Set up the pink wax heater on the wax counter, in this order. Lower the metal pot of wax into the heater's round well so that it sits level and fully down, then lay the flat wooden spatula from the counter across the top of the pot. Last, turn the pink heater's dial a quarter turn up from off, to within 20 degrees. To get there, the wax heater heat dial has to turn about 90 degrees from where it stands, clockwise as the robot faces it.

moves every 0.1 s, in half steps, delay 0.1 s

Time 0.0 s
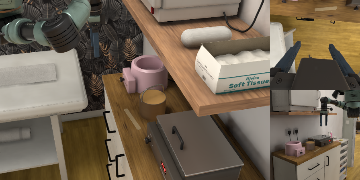C534 R462643518500600500524500403080e450592445

hold
R503504500499500498500
R508508501495498496495
R521516504487494493500
R534526504480492488495
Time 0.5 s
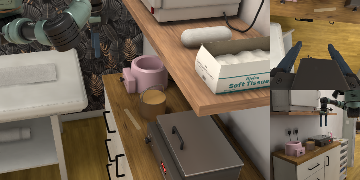C534 R464645519503600495526495403075e452591448

R541536506475490484500
R546540507472490484495
R549540507471490482500
R551538506470488481495
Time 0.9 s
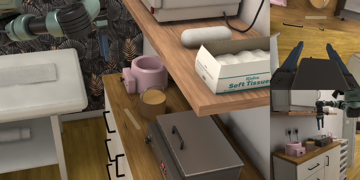C534 R474653520516596475531472409065e460588461

R549538507470488481500
R549538507471488482496
R550538509472488481500e523502571
R550538509471488479495
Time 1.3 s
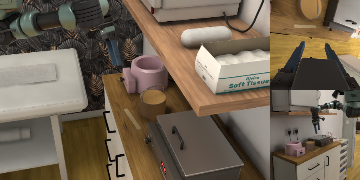C534 R485662522531584457533448421056e466589477

R549536510470490481500
R549536510471490482495e515520577
R549536510471488482500e509518577
R549536510471488482495e507530573
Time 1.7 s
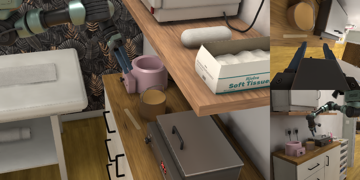C534 R496670524546567442530427439046e469593494

R547536512471488482500e503536572
R548536513471488482496
R545532513474488482500
R541530511475490484500
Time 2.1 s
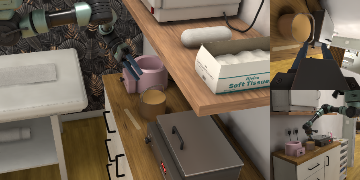C534 R507678526559546434523412459037e469602509

R532524508480492488500
R521514507488494491500
R511506504494496495500
hold
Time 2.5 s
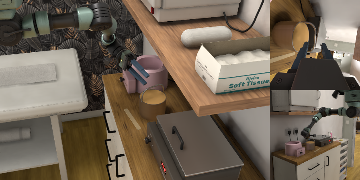C534 R512681528565534432518406470037e468609515

hold
R502500499500500500497
R505504494
R510506487501500502494
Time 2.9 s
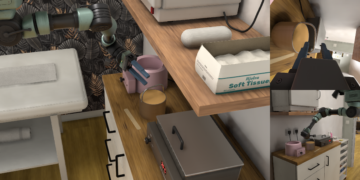C534 R512682527565534432518406471034e468609515

R520510480
R526512475
R525514473
R523512477
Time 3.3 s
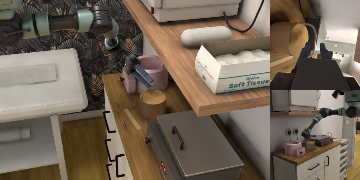C534 R517684522565534432519406470028e469610512

R518508481e502500493
R512506486500500500497e502496499
hold
hold
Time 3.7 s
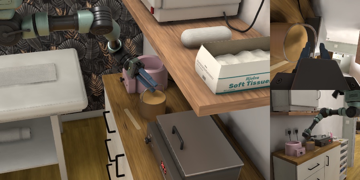C534 R520686519565534432519406470025e469610511

hold
R500500500500500500475
hold
hold
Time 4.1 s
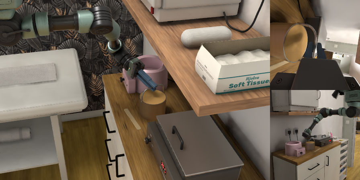C534 R520686519565535432519406470006e469610511

hold
R501494502
R501486504502498499500
R500468510500496497500
R501448517499492498500
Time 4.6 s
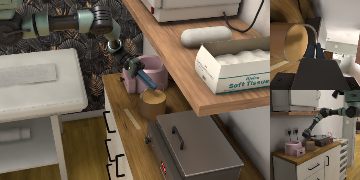C534 R520684520566535433519407470005e470608510

R498430527499488498500
R500416536499482498500
R500412543499478498500e489428496
R500410548499476498500
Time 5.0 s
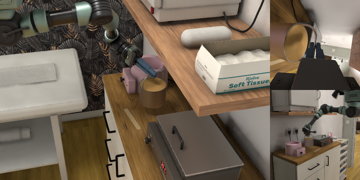C534 R520669526573534441522406473005e468594508

R498418560500474500500e490454487
R500434568500474500500
R500456578499472498500
R501476596499470498500
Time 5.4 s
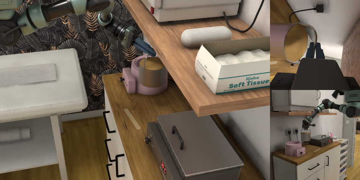C534 R520653540583535456527407477005e466586508

R498494605500470500500e500522533
R498502608502470499500
R497504604502470499500
R497502594499472498500
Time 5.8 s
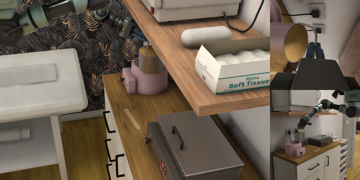C534 R520652563591534476531406484005e466591515

R497502574499478498500e492506529
R497500548500486500500e493500521
R500498526500492500500
hold
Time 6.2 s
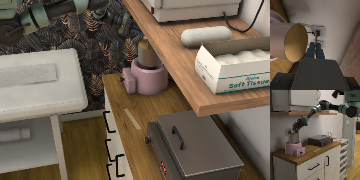C534 R520653577593534489533406489005e465592520

R498498501
hold
hold
R499504498
R499514498
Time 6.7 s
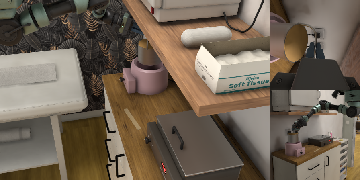C534 R520653578593534490533406489005e465592520

R498528497
R496542498
R497550500
R499552498e500532513
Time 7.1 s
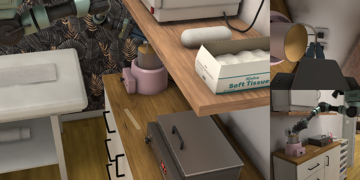C534 R519662577593534490533406489005e465598522

R499546498e499526511
R498540501e499528511
R500532500e499524508
R499522498e500514503
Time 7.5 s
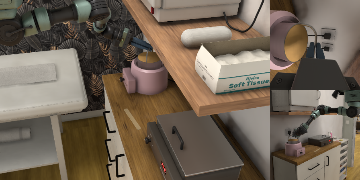C534 R519672577593534490533406489005e465605524

R499510498e500506500
R497506500e498502504
Re498500504
R498502501500500500525
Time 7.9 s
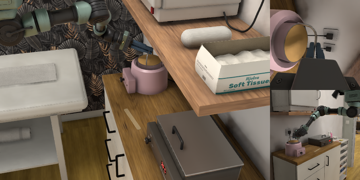C534 R519673577593534490533406489005e465605525

hold
hold
hold
hold
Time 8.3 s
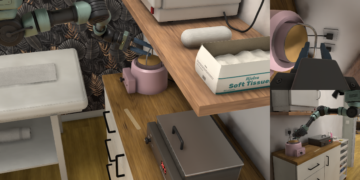C534 R519674577594534490533406489030e465606525

hold
R493494501
R481488502500500503500
R466478501496500505500
R453470501495500506500
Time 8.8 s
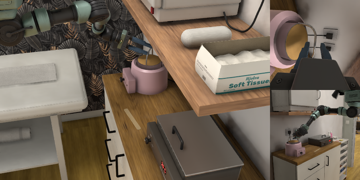C534 R515671578593536490535407490030e465603525

R448472495492500509500
R452480484489500511500
R465498469485500517500e504474482
R477514454482500522500e508476471
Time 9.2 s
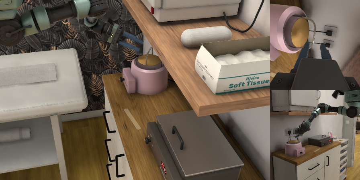C534 R505667574589543487543410498030e465598522

R486524443478500524500e510482464
R491528436477500526503e510488461
R492530435478500527500e511492459
R491532433478502527500e509490460
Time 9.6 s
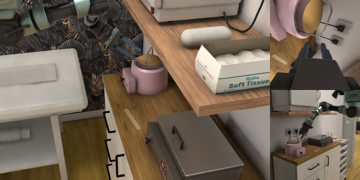C534 R502673561580557479560421512033e467595514

R491532433477500526500
R492530435477500526500
R490534435477500528500
R490540435477500528500
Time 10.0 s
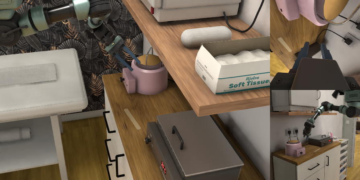C534 R500680546567567468574438525033e469594506

R491544436477500526500
R492550438477500526500e505516484
R490554439478500527500e505518486
R489552437478500527500
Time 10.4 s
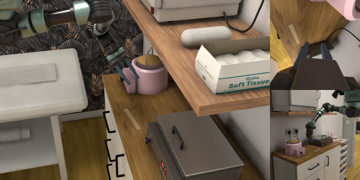C534 R498691532552573456585459534033e470598501

R489552437477500526500
R492554438477500526500e506546482
R493554445478500524500e505558481
R493556455480500523500
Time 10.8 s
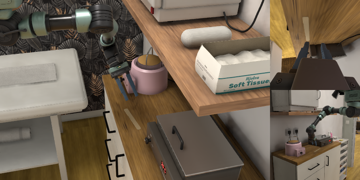C534 R496703519538573443591483539033e471607498

R494552469483500521500e499556498
R496546482487500515500e497556502
R495536491492500509500e496542505
R498522497496500505500
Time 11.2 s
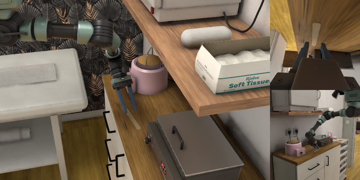C534 R495713514529571436592499540033e471619498

R500508500
R500504500498500501500
hold
R500500503
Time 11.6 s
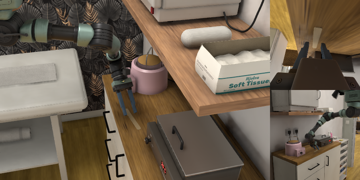C534 R495714514528570435592500540033e470620499

R500500503
R503506500
R503512498
R502514499
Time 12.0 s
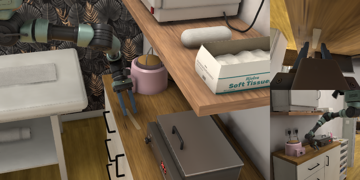C534 R495715514528571435592500540033e470621499

R503512500
R501508502
R500504500
hold
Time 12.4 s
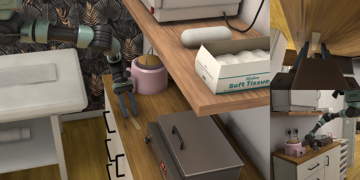C534 R496717514528570435592500540033e470622500

R500504500501500502467
hold
hold
R498504497500500500500
hold
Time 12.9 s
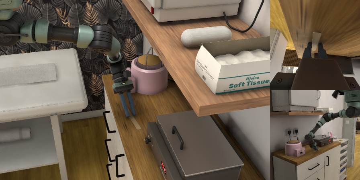C534 R496717514528571435592500540017e470622500

R499498498
R499486498
R498466504500496500500
R497452512500492500500
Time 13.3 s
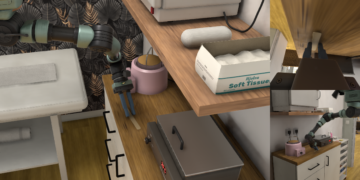C534 R495715514528571435592500540017e471620499

R497442525500484500500
R495436536500476500500e503448510
R492436545500470500500
R489436551500466500500
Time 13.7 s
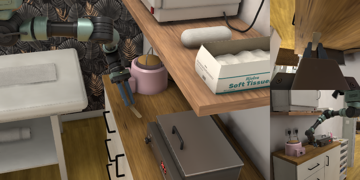C534 R495702521538571440585500553017e471609499

R490436556500464500500
R489438554498464501500
R489448554500464500500
R491460553500464500500e494462515
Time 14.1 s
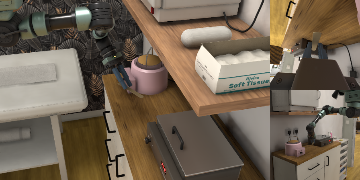C534 R492688533552571453567500574017e470599502

R491472550500464500500e494470518
R490482549500464500500e494478515
R488488547500464500500
R490490549500462500500
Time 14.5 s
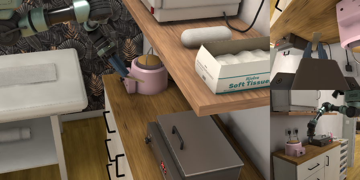C534 R490682544563571469544500590017e469594505

R491490547500462500500
R490490546500464500500
R488490547500464500500e501496494
R488490550500464500500e504508489
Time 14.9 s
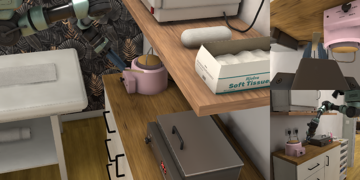C534 R487680554570571487517500598017e468592505

R488490547502464499500
R487490545502464499500
R488490543500466500500
R490492539500470500500
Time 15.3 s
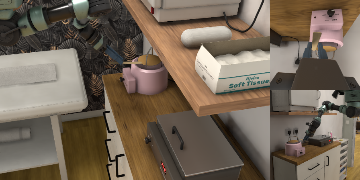C534 R485678564571570507490500600017e468591504

R492494529501480502500
R495496516501488502500e503506490
R498498507500494500500e504508489
hold
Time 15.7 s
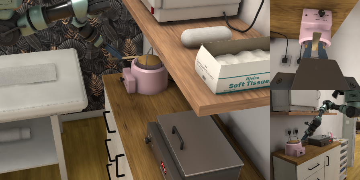C534 R483677570569571517477500597017e468591502

hold
hold
R510502503
R522502506
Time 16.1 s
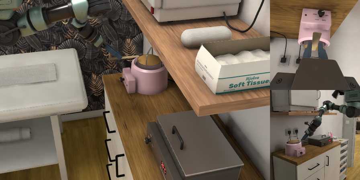C534 R484677570569571517476500597017e468591502

R539504510
R554504514
R566506517
R570506519
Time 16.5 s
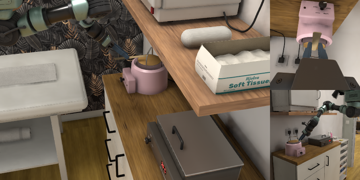C534 R495678573569571517476500597017e469592501

R569508517e501506502
R565508515
R554508514
R540512512
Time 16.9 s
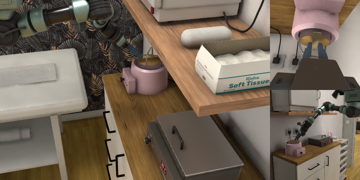C534 R509680576569571517476500597017e469595502

R526514508
R515514503
R510510503
R504506502
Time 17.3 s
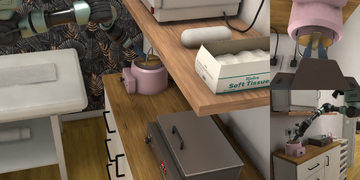C534 R514682578569571517476500597017e470598503

R501504502
R500502500500500500512
R500498500
hold
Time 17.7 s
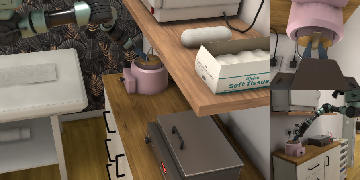C534 R514683578569571517476500597029e470598503

hold
hold
hold
R493494498
R484490495500500500503
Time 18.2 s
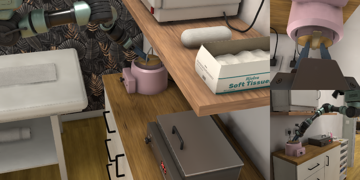C534 R513682578569571517476500597029e470597503

R469484493503500498500
R458482492506502495503
R447486491512506493500
R443492491520508490500e502508496
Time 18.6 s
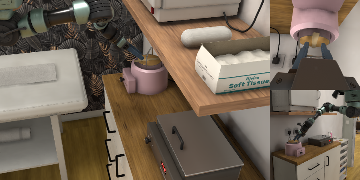C534 R504679576571567519478496597035e470596501

R441500493525508486500e504524502
R442506494528510483504e504540515
R442510494529510482500
R444510493529510482500
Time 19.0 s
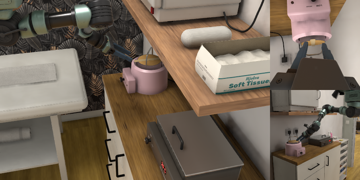C534 R491679574580553526483478596039e471603503

R451518495529510482500
R461528495529510482500
R472540497529510482500
R480550498529512482500
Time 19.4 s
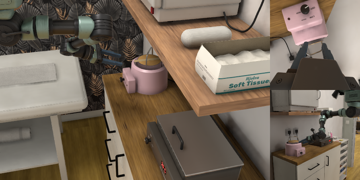C534 R482685573588536530486459590039e469620509

R486558498529510482500
R489560499529510482500e466602509
R490560497529510482500e457612490
R491558495528510483500e451608485
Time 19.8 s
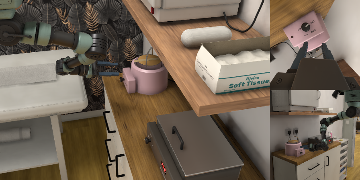C534 R480698573594516529486441580039e462642512

R489552496525508483500e447594488
R490546497522508486500e448576492
R493534498515504491500e458552495
R494522499511502494500e472532494
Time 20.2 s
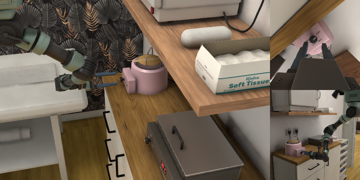C534 R478708572597501524483431570039e451659510

R497510500
hold
hold
hold
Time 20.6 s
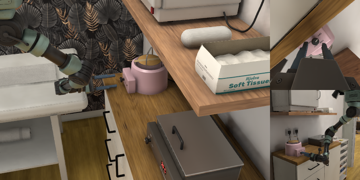C534 R477709572597500524483429569039e449661510

R508500501
R518498504e501502489
R528496506e500506480
R533498510500500500497e498506478
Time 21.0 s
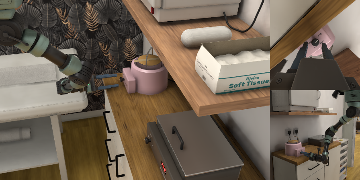C534 R481709573597500524483429569039e449661507

R529500508e499506483
R521500504e499504488
R510500503e499502493
hold
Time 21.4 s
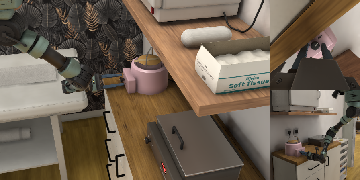C534 R486709574597500524483429569036e449662505

hold
R500498500500500500464
hold
R500500500
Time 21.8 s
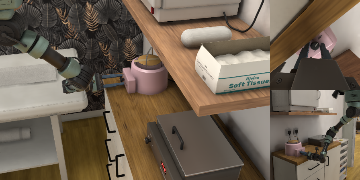C534 R486709574597500524483429569025e449662505

hold
R500500500503500500500
R500500500518500504500e488514481
R500500500535500509500e473530465
R500500500553500512500e468532462
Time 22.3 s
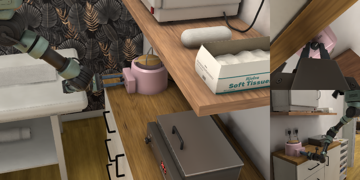C534 R486709574597500524485423562025e446666501

R500500500566500517500
R500500500579500520500
R498500501586500522500
R498498501588500522500
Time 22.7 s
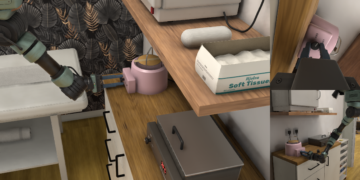C534 R486709574597500524496401515025e440671496

R498498501588500522500
R500498500582500520500
R500496500573500519500
R500496500561500516500
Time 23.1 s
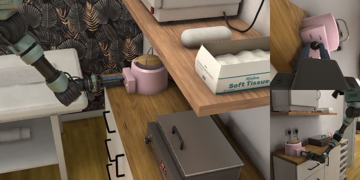C534 R486709574597500524511412454025e436674493

R500498500546500510500
R500498500525500506500
R499496498508500501511
hold
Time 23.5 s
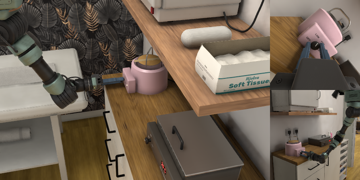C534 R486709574597500524517429431025e434675492

hold
hold
hold
hold
hold
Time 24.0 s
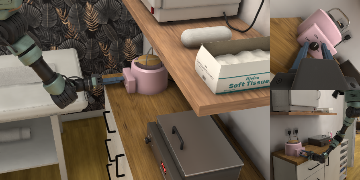C534 R486709574597499524516429431036e434675492

R490500497
R481500495498500501505
R465496491
R453492488501500502506
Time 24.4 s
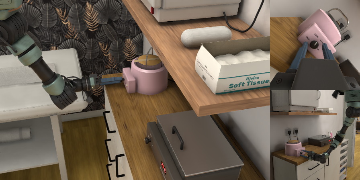C534 R481708573597500524517429432041e433675491

R447488488
R450486488500500500503
R463488491
R475490494
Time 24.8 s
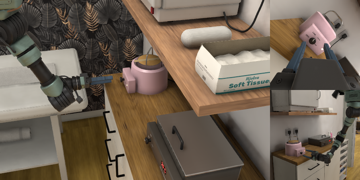C534 R471706570597501524518429431050e432676489

hold
R497498500
hold
R500500500
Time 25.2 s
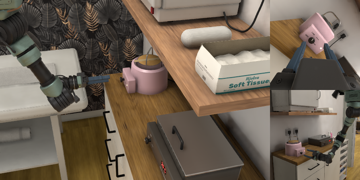C534 R470705570597501524517429431050e432676489

hold
hold
hold
hold
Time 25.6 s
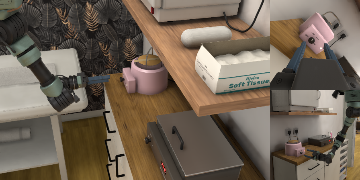C534 R470705570597500524517429431050e431676489

hold
hold
hold
hold
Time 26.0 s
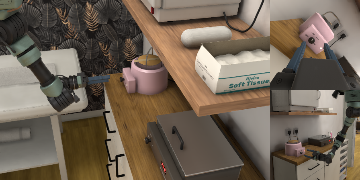C534 R470705570597500524517429431050e431676489

done
